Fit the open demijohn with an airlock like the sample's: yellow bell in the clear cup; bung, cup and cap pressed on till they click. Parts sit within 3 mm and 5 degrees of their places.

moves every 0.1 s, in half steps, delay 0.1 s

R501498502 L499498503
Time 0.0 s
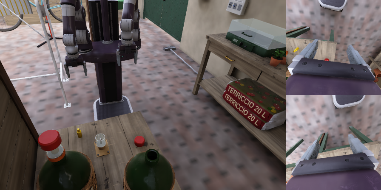C539 R399653481500600500596500528094e396541524 L480630485500600499596501528094e482540547

B501502500
B504506500
B509512499
B513519499
B517526499
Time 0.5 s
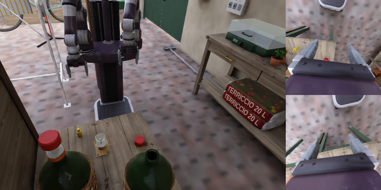C539 R405653480500600500596500528094e401541522 L484630484500600499596500528094e488540545

B521531498
B525536498
B529541498
B531545497
L504500500 B534549497
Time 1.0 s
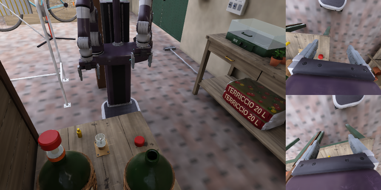C539 R425653473500600500596500527094e419541517 L504630477500600499596501527094e505540539

B536553497
B538555497
B539557497
B541560497
B540559497
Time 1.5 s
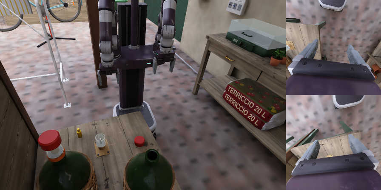C539 R457653462500600500596500526094e451541506 L537630464500600499597501526094e538540527

B541559496
R499498503 B540558496
B539557497
B537555497
B536552497
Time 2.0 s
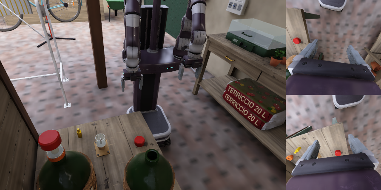C539 R492653450500600500597500525094e486541494 L573630451499600500597501525094e574540513

B533548498
B531545498
B527540498
B524535498
B520529498
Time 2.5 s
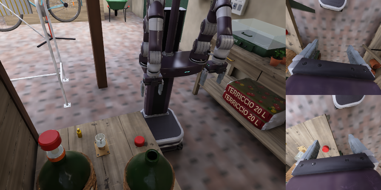C539 R519653440500600500597500524094e515541484 L600630441499600500597501524094e602540503

B516523498
B512517499
B508512500
B503505500
B505501496
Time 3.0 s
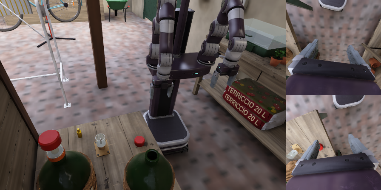C539 R531653436500600500597500524094e528541479 L611630436499600500597501524094e616540497

B513501488
B524502479
B534503470
B543504463
B552504456
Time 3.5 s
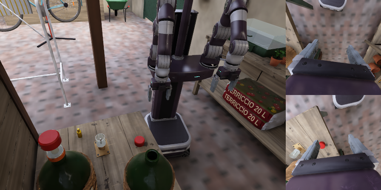C539 R527653428500600500599500517094e528541472 L607630423499600499599501517094e617540486

B558504450
B563504445
B566504443
B568504442
B568504441
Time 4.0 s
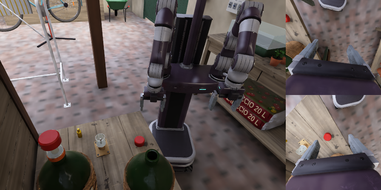C539 R516653406500600500600500497094e526541450 L593630385499600500600501497094e615540447

B566504442
B562504446
B558504450
B551504456
B543504462
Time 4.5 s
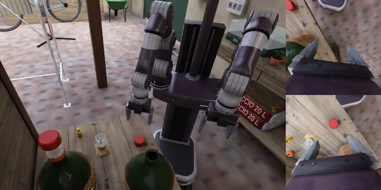C539 R500653387500600500597500477094e518541428 L571630351499600500597501477094e605540406

B534503470
B524502480
B513501489
hold
hold
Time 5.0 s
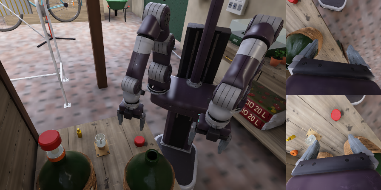C539 R492653380500600500595500469094e513541418 L560630338499600500595501469094e598540388

hold
hold
hold
hold
hold
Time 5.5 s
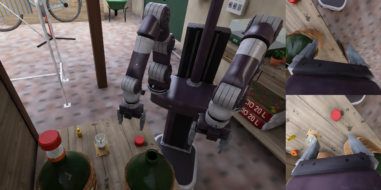C539 R492653380500600500595500469094e513541418 L561630338499600500595501469094e597540387

hold
R478498498498508501500
R451502495495518503500
R425508494491526505500
R408516494491532508500
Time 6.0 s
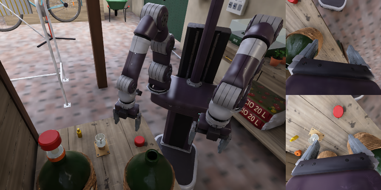C539 R485653380499600497592500461094e511542417 L561630338499600500595501469094e598540387

R398522493490534510500
R392526492490532510484
R390528493488530511500
R391530494489528513500
R390530495487528514500
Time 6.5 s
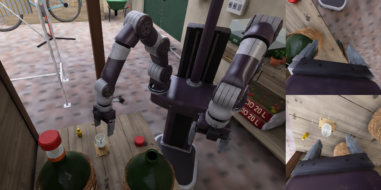C539 R457661377490599490577501436078e497549413 L561630338499600500595501469094e598540387

R389530494487526514500
R390528493488524516500
R390530493490522515500
R391532494490520515500
R391532494488520516500
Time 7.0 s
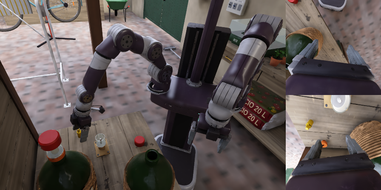C539 R427669375477596484561501420078e480560410 L561630338499600500595501469094e598540387

R393534493488518516500
R395538492490516515500
R405542494491514512500
R416544494492512511500
R441540496
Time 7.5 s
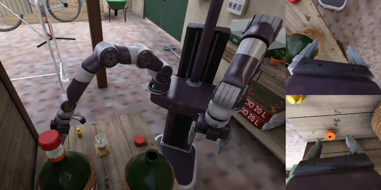C539 R400680374464591480548500412078e466578409 L560630338499600500595501469094e598540387

R462532498498504505500
R481518499
R493506499
hold
R502498499498500501500
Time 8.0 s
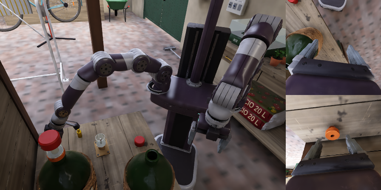C539 R392687373461590480546500411078e461589408 L561630338499600500595501469094e598540387

R503498501
hold
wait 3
R503496501
R503494501
hold
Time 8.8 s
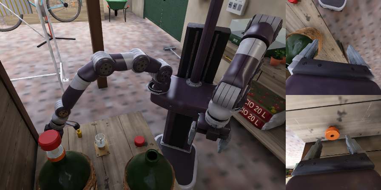C539 R392687373461590480546500411078e461589408 L561630338499600500595501469094e598540387

hold
hold
R496514500
R489530497
R486536496
R488528495
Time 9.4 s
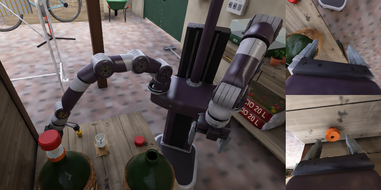C539 R391690372461590480546500411078e460592408 L561630338499600500595501469094e598540387

R496516497
R500506500
hold
hold
R503498501500500500460
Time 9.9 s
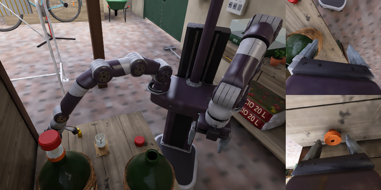C539 R389695372461590480546500411078e458597407 L561630338499600500595501469094e598540387

R503498501500500500460
R503498501500500500460
R503498501500500500460
R503498501500500500490
R503498501500500500490
R501496502500500500490
hold
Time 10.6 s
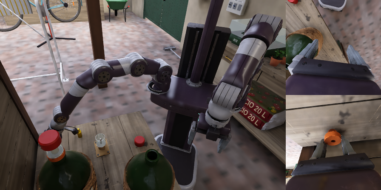C539 R389695372461590480546500411049e458598407 L561630338499600500595501469094e598540387

hold
R503498501
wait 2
R503476501
R506452499
R520430495500498500500
R538420495500496500500
R556416489500492500500
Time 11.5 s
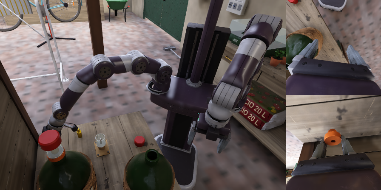C539 R391687371461590480546500411049e460590407 L560630338499600500595500469094e598540387

R571420483500490500500
R581426480502488499500
R584430478501488497500
R585434475499486498500
R585436475499484498500
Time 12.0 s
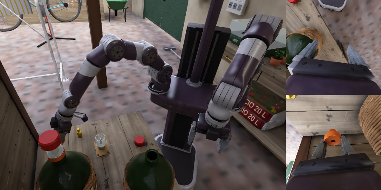C539 R409666366462590476554500416049e474568408 L561630338499600500595500469094e598540387

R587436475502484499500
R587434472502484499500
R587434472499482498500
R587436472499482498500
R585436468501480497500
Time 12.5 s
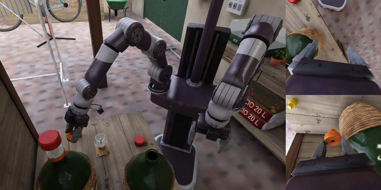C539 R432650359466589471566500424049e491553410 L561630338499600500595500469094e598540387

R585436468502480499500
R587436467500478500500
R586436466499478498500
R583436465501478497500
R583438465501478497500
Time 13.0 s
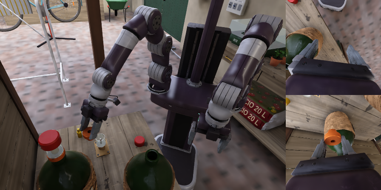C539 R454633350472589465578501438049e506543415 L561630338499600500595501469094e598540387

R585438464499478498500
R587438463499476498500
R588438460499474498500
R588442460499474498500
R589446459499474498500
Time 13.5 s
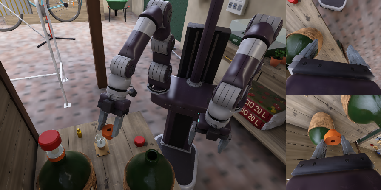C539 R476617340480590461589501455049e516539420 L561630338499600500595501469094e598540387

R591452458500474500500
R595460454500474500500
R598474454499474498500
R591498458499476498500
R580518467499478498500
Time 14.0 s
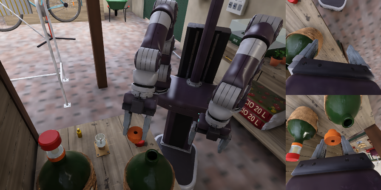C539 R500606328489590458597501477049e521538418 L561630338499600500595501469094e598540387

R555530479499486498500
R529532491499492498500
R511524499
R503512501
hold
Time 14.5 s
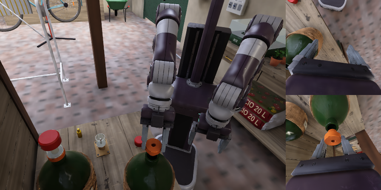C539 R512613323495590457599500488049e523540413 L561630338499600500595501469094e598540387

hold
hold
R502508503
R502520503
R502526503
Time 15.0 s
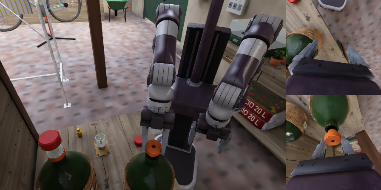C539 R513615323495590457599500488049e523541412 L561630338499600500595501469094e598540387

R502528503
R501528502
R501526502
R501528502
R502526503
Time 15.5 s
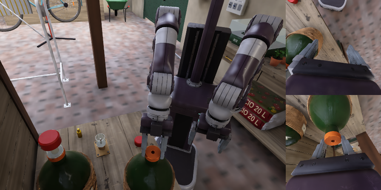C539 R513623323495590456599500488049e523542410 L561630338499600500595501469094e598540387

R500526504
hold
hold
hold
R502514503
R502506503
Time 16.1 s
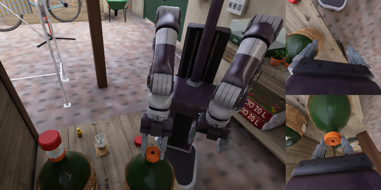C539 R513623323494589455599500487048e523542410 L561630339499600500595501469094e597540387

R502498503
R501492502
hold
hold
hold
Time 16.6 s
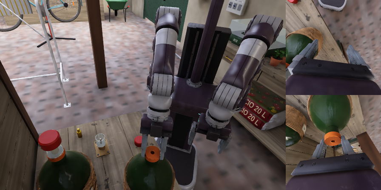C539 R513623323494590457599501488048e523542410 L561630338499600500595501469094e598540387

hold
R501492502499500498524
hold
hold
R502500503
R502490508
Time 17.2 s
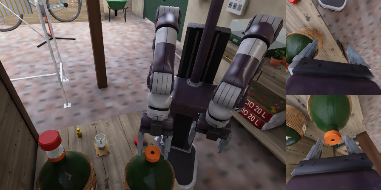C539 R513622323495590456599500488072e523542410 L561630338499600500595501469094e598540387

R504470516
R497458531498502501500
R485456552498504501500
R466472567498510501500
R449498577498516501500
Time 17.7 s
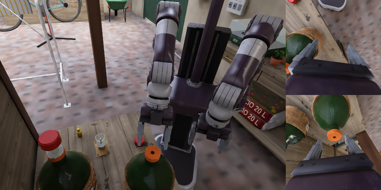C539 R511615329494589456599500486072e524539419 L561630338499600500595501469094e598540387

R438524578498520501504
R436544575498524501500
R435556568498524501500
R437562563498524501500
R436566561497526504500
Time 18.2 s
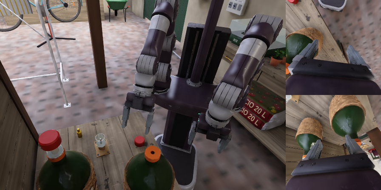C539 R496622349486588455595499469076e523537431 L561630338499600500595501469094e598540387

R436568558497526504500e483506486
R435570559497526504500e477508479
R435570559497526504500e469512474
R435568559497526502500e462516469
R431568561497528504500e454522466
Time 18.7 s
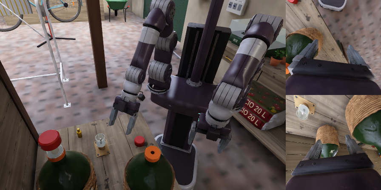C539 R480641363474586457585500448076e518539427 L561630338499600500595501469094e597539387

R430568564497528504500e446530468
R430570564497528504500e438534466
R436570558499526503500
R443570550501524502500
R459562537501518502500
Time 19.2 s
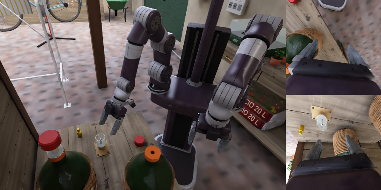C539 R462660378463585462570499429076e503547419 L561630338499600500595501469094e598540387

R474548524502512503500
R484532513501508502500
R492516507
R500506504
R501500502
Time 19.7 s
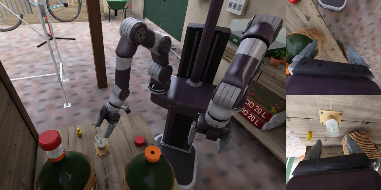C539 R455671384459585467563499422076e492555414 L561630338499600500595501469094e597540387

hold
hold
hold
R496520497
R493542492
R490554490
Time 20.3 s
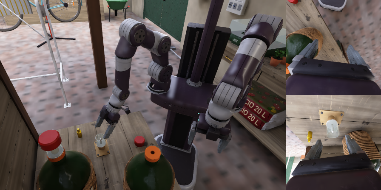C539 R454673383459585467563500422076e491557413 L561630338499600500595501469094e597540387

R490556490
R492550493499500503500
R495538496
R498522497
R500510500
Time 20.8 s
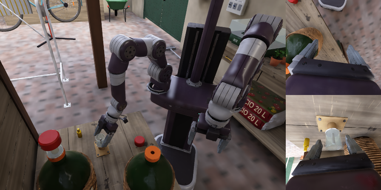C539 R451687381458585467563500422076e483570406 L560630338499600500595501469094e598540387

hold
hold
R503498501500500500460
R503498501500500500460
R503498501500500500460
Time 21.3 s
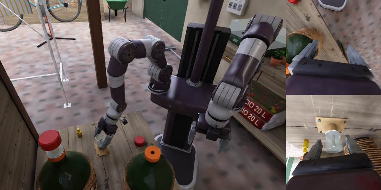C539 R451689380458585467563500422075e482571405 L561630338499600500595501469094e598540387

R501498502500500500460
R501498502500500500490
R501498502500500500490
R503498501500500500490
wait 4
R501478502
R500454500
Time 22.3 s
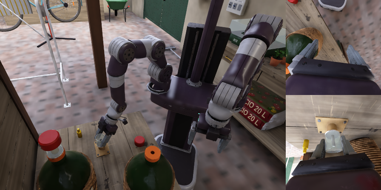C539 R451687380459585467563500422050e483570406 L560630338499600500595501469094e597540387

R502428499
R507410496500498500500
R519402485500492500500
R530404472500488500500
R540410461500484500500
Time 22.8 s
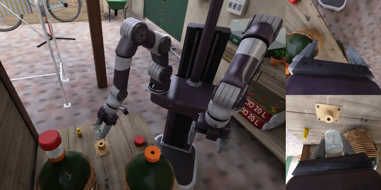C539 R454667378460585465566500425050e493555413 L561630338499600500595501469094e597540387

R550412454499480498500
R555416451499478498500
R556418448500476500500
R558418447500476500500
R561418445499478498500
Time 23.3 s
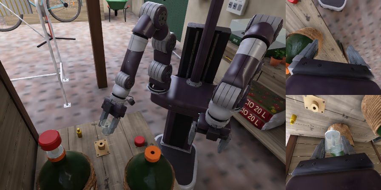C539 R466645366467585459579501438050e510542422 L561630338499600500595501469094e597540387

R565418443499478498500
R563420444500478500500
R563418444500476500500
R562420447499478498500
R560420448499478498500
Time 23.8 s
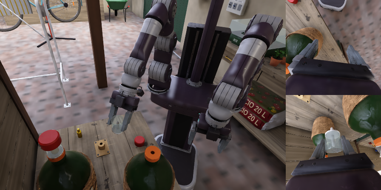C539 R481623352475585453589501455050e521537430 L561630338499600500595501469094e597540387

R562420447499478498500
R564424446499478498500
R565430443497478499500
R569436439497478499500
R573450438499478498500
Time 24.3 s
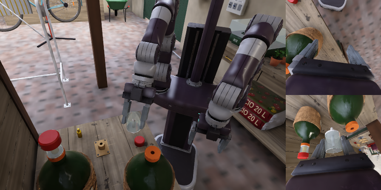C539 R497604338485585449596501472050e524535431 L561630338499600500595501469094e597540387

R572478439499478498500
R565504443497480499500
R545522461497486499500
R524530482
R511522496
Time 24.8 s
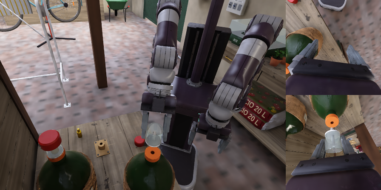C539 R512603324493585448599500488050e524537421 L561630338499600500595501469094e597540387

R504510500
hold
hold
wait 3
R499500503
hold
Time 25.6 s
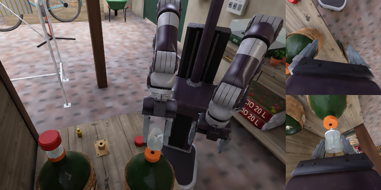C539 R513605323493585447599500488050e524538420 L561630338499600500595501469094e597540387

hold
hold
R499508503
R497518504503500501500
R497524504
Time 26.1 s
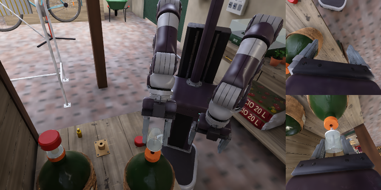C539 R513608324493585448599500488050e524538419 L561630338499600500595501469094e597540387

R499526503
R501526502
R502526503
R501524502
R499524503
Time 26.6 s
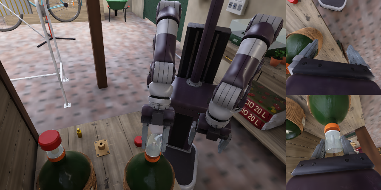C539 R512615323493585448599501488050e524539416 L561630338499600500595501469094e598540387

R499524503
R500528504
R500530504
hold
hold
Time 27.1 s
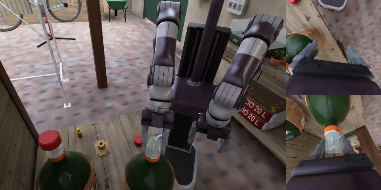C539 R513617323493584446599501488051e524539416 L561630339499600500595501469094e597539387

hold
R500516504
R500506504
R500500504
R499494503
R499492503
hold
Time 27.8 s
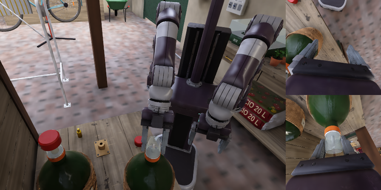C539 R513617323493585448599501488050e524539416 L561630338499600500595501469094e597540387

hold
R499492503498500501519
hold
hold
hold
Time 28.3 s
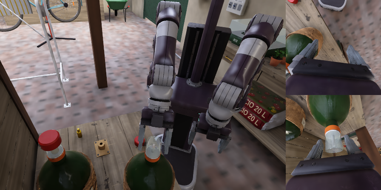C539 R512616323493585448599501488069e524539416 L561630338499600500595501469094e598540387

R502496503
R502480512
R503462526
R498450542
R487448555500504500500
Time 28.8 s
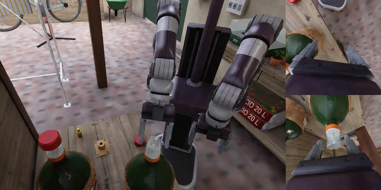C539 R512609329493585448599501488069e524537423 L561630338499600500595501469094e598540387

R465470568500512500500
R443496578497520499470
R429522578497524499500
R426538573498526501500e503492535 Le500502500
R423548568497528504500
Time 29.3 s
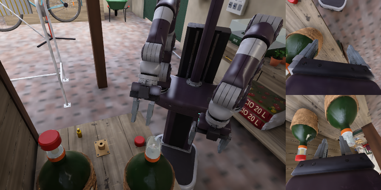C539 R500609346486584447596500473039e525535437 L561630338499600500595501469094e597540387

R422556562497528504500
R423560559497528502500
R422564557497530504500
R423566555497530504500
R423566555497530504500
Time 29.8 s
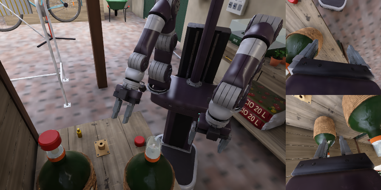C539 R478627362470581450585500447039e523535436 L561630338499600500595501469094e598540387

R419566557497528504500
R418566558497528504500
R417566560497530504500
R416564563497530506500
R420564561497530506500
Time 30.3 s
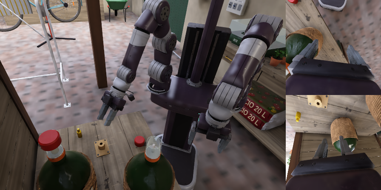C539 R460643375458580457571499429039e513539427 L561630338499600500595501469094e598540387

R423564559498530505500
R426562560498528505500
R426562560498528505500
R426564560499526503500
R429566558499524503500
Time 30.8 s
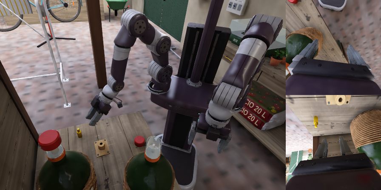C539 R439660390446577467551499414039e493550421 L561630338499600500595501469094e598540387

R435564552500522504500
R444562543502518503500
R458552528501512502500
R475538516500508500500
R487522510
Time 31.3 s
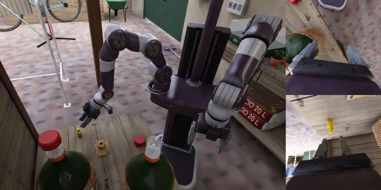C539 R424677400441577475538500408039e475565421 L560630338499600500595501469094e598540387

R495510503501502502500
hold
R501498502
hold
hold
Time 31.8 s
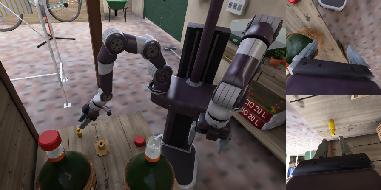C539 R422679401440577477537500407039e472568421 L561630338499600500595501469094e598540387

R489516497
R476532490
R474536490
R480528493
R489516497
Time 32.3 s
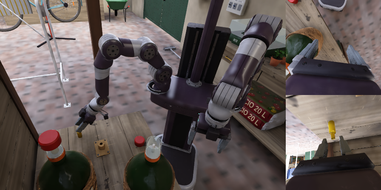C539 R417686399440577477537500407039e467575419 L560630338499600500595501469094e598540387

R495506498
hold
hold
R503498501500500500460
hold
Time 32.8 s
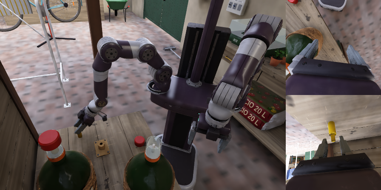C539 R416688399440577477537500407039e466577418 L561630338499600500595501469094e598540387

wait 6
R503496501
hold
hold
hold
R503474501 L488508516497508502500
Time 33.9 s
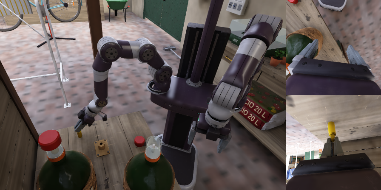C539 R416688399440577477537500407011e466576418 L561630338499600500595501469094e598540387

R505448497 L473518533494518506500
R520426487500494500500 L458530548491526508500
R536414475500490500500 L451540555487532510500
R550412463500486500500 L450548558488534511500
R560414452500482500500 L449550556487534514490
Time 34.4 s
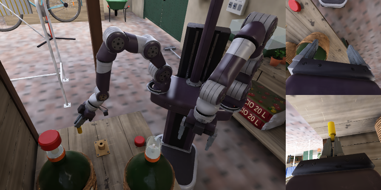C539 R420673396441576475540500408011e475564419 L552637347495600494588502453094e595539391

R566420450499480498500 L451552555488534516500
R566422447499478498500 L449552556488534516500
R570422445499478498500 L450552558488534516500
R571422447499478498500 L450552558488534516500
R573422446500476500500 L450554558489534518500
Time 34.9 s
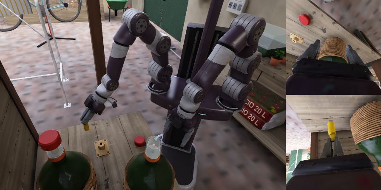C539 R439650381447576464557500418011e500545422 L536653364478597486566504425084e585543395

R573420446500474500500 L446554560490534519500
R572420444499474498500 L445556561487534518500
R572420444499474498500 L445558565487534518500
R573420443500476500500e552474535 L442562569488532520500
R576418444499474498500e543476531 L441566567490532519500e457532508
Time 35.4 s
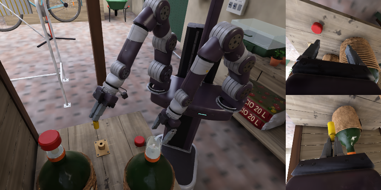C539 R456629367456576453573501432011e518537432 L522669379459590485540502408084e568554397

R578418443499474498500 L444568559492530518500
R580420442499474498500 L450568551494526517500
R575418442499476498500 L463556537495518512500
R574418445500474500500e510500510 L475540521e446540502
R575418446500474500500 L489524509499504503500
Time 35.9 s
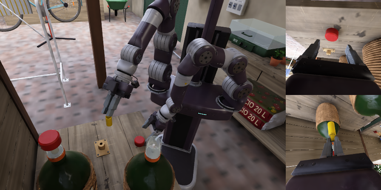C539 R473609354466576445585500447011e524534438 L509684392446584489519500402084e557569401

R575420446499474498500 L496512505
R578424443499476498500
R581426441499474498500 L503500501501500502500
R583436440499474498500 L502500499
R587448438499474498500
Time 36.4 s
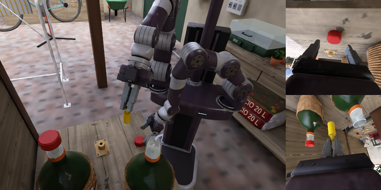C539 R492589340479577439595501467011e526533439 L508688393445583490518500402084e552572401

R586476436499474498500
R580502442497476499500
R557522459498484501500
R532532480500492500500
R514526492499496498500
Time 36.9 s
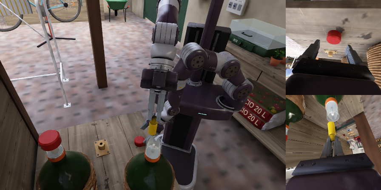C539 R511585325491577436599501487011e525534429 L508688393445583490518500402084e552572401

R506512499
hold
hold
hold
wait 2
L503496501
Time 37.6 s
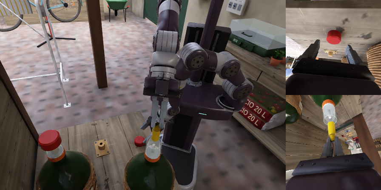C539 R513589324493576436599500488011e525534428 L508688393445583490518500402084e552572401

hold
hold
hold
R500522500
R499546498
R501552497
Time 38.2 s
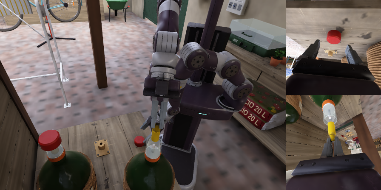C539 R513591323493577436599500488011e525534427 L508688393445583490518500402084e552572401

R503546501
R502542503
R502538503
R503526501
R503514501
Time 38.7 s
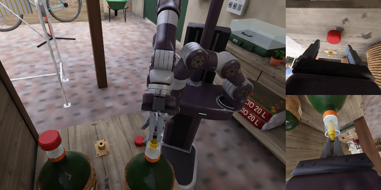C539 R512603323493576436599500488011e525535424 L508688393445583490518500402084e552572401

hold
hold
L493512499
L482528496
L478538494
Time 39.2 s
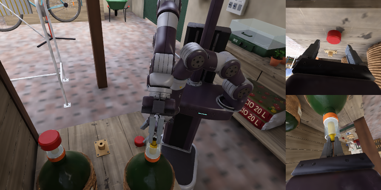C539 R512605323493576436599500488011e524536423 L507689393445583490518500402084e551573401

L478540494
L484536495
L489526497
L496516500
L498508501
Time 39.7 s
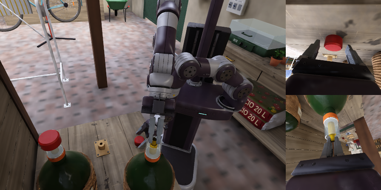C539 R512605323493576436599500488011e524536423 L501699391445583490518500402084e546583400

hold
hold
R503502501501500502523 L500498500500500500460
L500498500500500500460
L503498501500500500460
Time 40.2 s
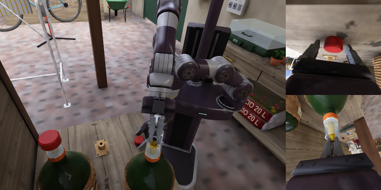C539 R512605323492576436599500488011e524536423 L501700391445583490518500402076e546584400

R501500502 L503498501500500500490
L501498502500500500490
L500498500500500500490
hold
hold
hold
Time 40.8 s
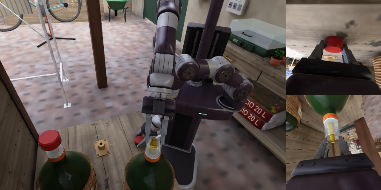C539 R513605323492576436599500488034e525536423 L501700391445583490518500402058e546584400

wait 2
R502478508 L503476501
R500458521500502500500 L503452498500498500500
R484446541500506500500 L507428487500496500500
R464448559500512500500 L510412476500492500500
R443464571500518500500 L512402464500490500500
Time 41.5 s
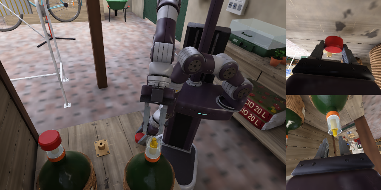C539 R510597329491576436599500485034e525534430 L502688389445583489520500402058e549576400

R428486577501524502500 L512400456500490500500
R419502577501528502500 L515400453500488500500
R418512575503530501500 L516400450499486498500
R424514572503530501500 L517402449499486498500
R428512568501528502500 L517402449500486500500
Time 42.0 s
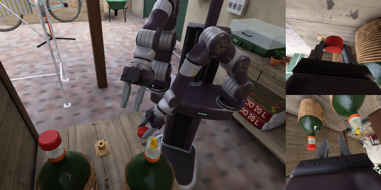C539 R490596349477576440593499463034e528533445 L505662377447583483530500405058e566555397

R445508554501522502500 L516404450498486501500
R462504539501516502500e510496510 L516406450500488500500
R477502524501510502500e505494504 L515404448499488498500
R489500513501506502500 L516400443499486498500
R497500506 L516402443499486498500
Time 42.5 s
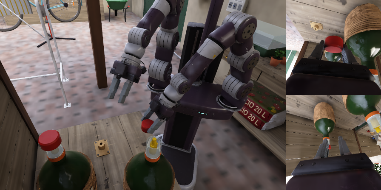C539 R479598360468576444587500450034e531533449 L509636365449583477541500409058e583541398

L514400444500486500500
L513402445498486501500
L512402443498486501500
L511404441499486498500
L508406436499486498500
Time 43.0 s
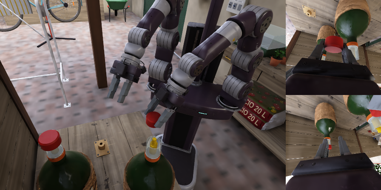C539 R479598361467576444586500449034e531533449 L512610350452583471552500414058e594536400

L504414429500486500500
L499424420498486501500
L494454416498486501500
L491486418498486501500
L492514440498490501500
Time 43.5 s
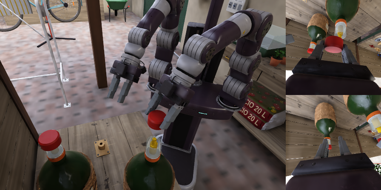C539 R479598361467576444586500449034e531533449 L512592330456583466562500421058e592538393

L496528468
L499524487498498501500
L502512499
hold
L501500502
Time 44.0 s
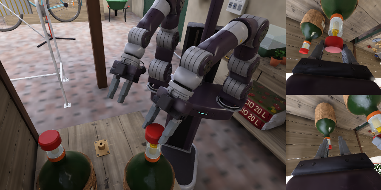C539 R479598361467576444586500449034e531533449 L511598323457583464565500424058e588541388

hold
hold
Re502514503 L504512503e501512502
L506526503
L505530502
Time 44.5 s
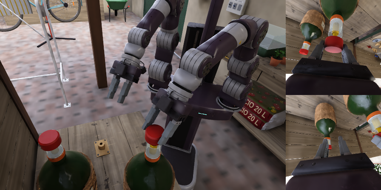C539 R479598361467576445586500449034e531534449 L511600323457583464565500424058e588542388

L503524501
L503526501
L504524503
L504522503
L504522503
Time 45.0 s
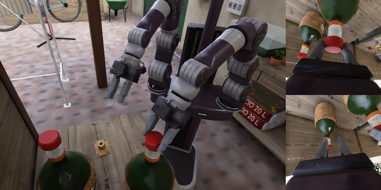C539 R479598361467576444586500449034e531535450 L511606323457583463565500424058e587543388

L502524503
hold
hold
L501514502
L501506502
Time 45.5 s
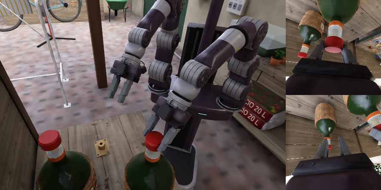C539 R479598361467576444586500449034e531535450 L511607323456582462565500424058e588543388

L501498502
L501492502
hold
hold
L501492502498500501520
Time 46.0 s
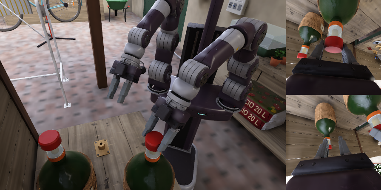C539 R479598360467576444586500449034e531535450 L511607323458583464565500424058e587543388

hold
L504496503
hold
L504496503
L509484509
L521468518
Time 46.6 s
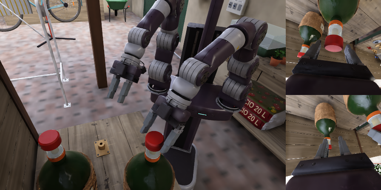C539 R479598361467576444586500449034e531535450 L511605323457583464565500424078e587543388

L539458533
L556458547
L567472559
L575490564
L575502564
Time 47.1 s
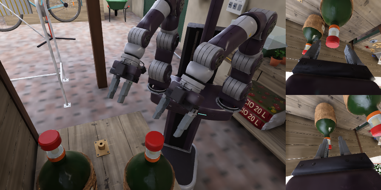C539 R479598361467576444586500449034e531535450 L522597333457582463565500424078e599537398

L566508557
L550508545
L536506532
L522504520
L512502509
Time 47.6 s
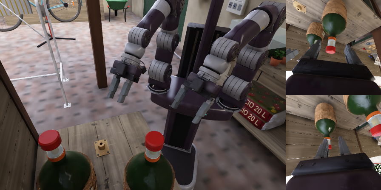C539 R479598361467576444586500449034e531535450 L538598346457582463565500424078e614534410

hold
hold
hold
hold
hold
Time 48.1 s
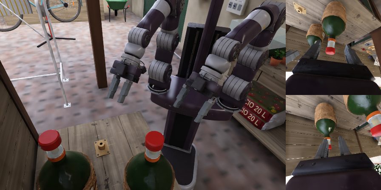C539 R479598361467576444586500449034e531535450 L539598347457583464565500424078e615533411

hold
hold
hold
hold
hold
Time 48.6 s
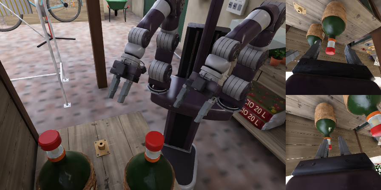C539 R479598361467576444586500449034e531535450 L539598347458583464565500424078e615533411

done
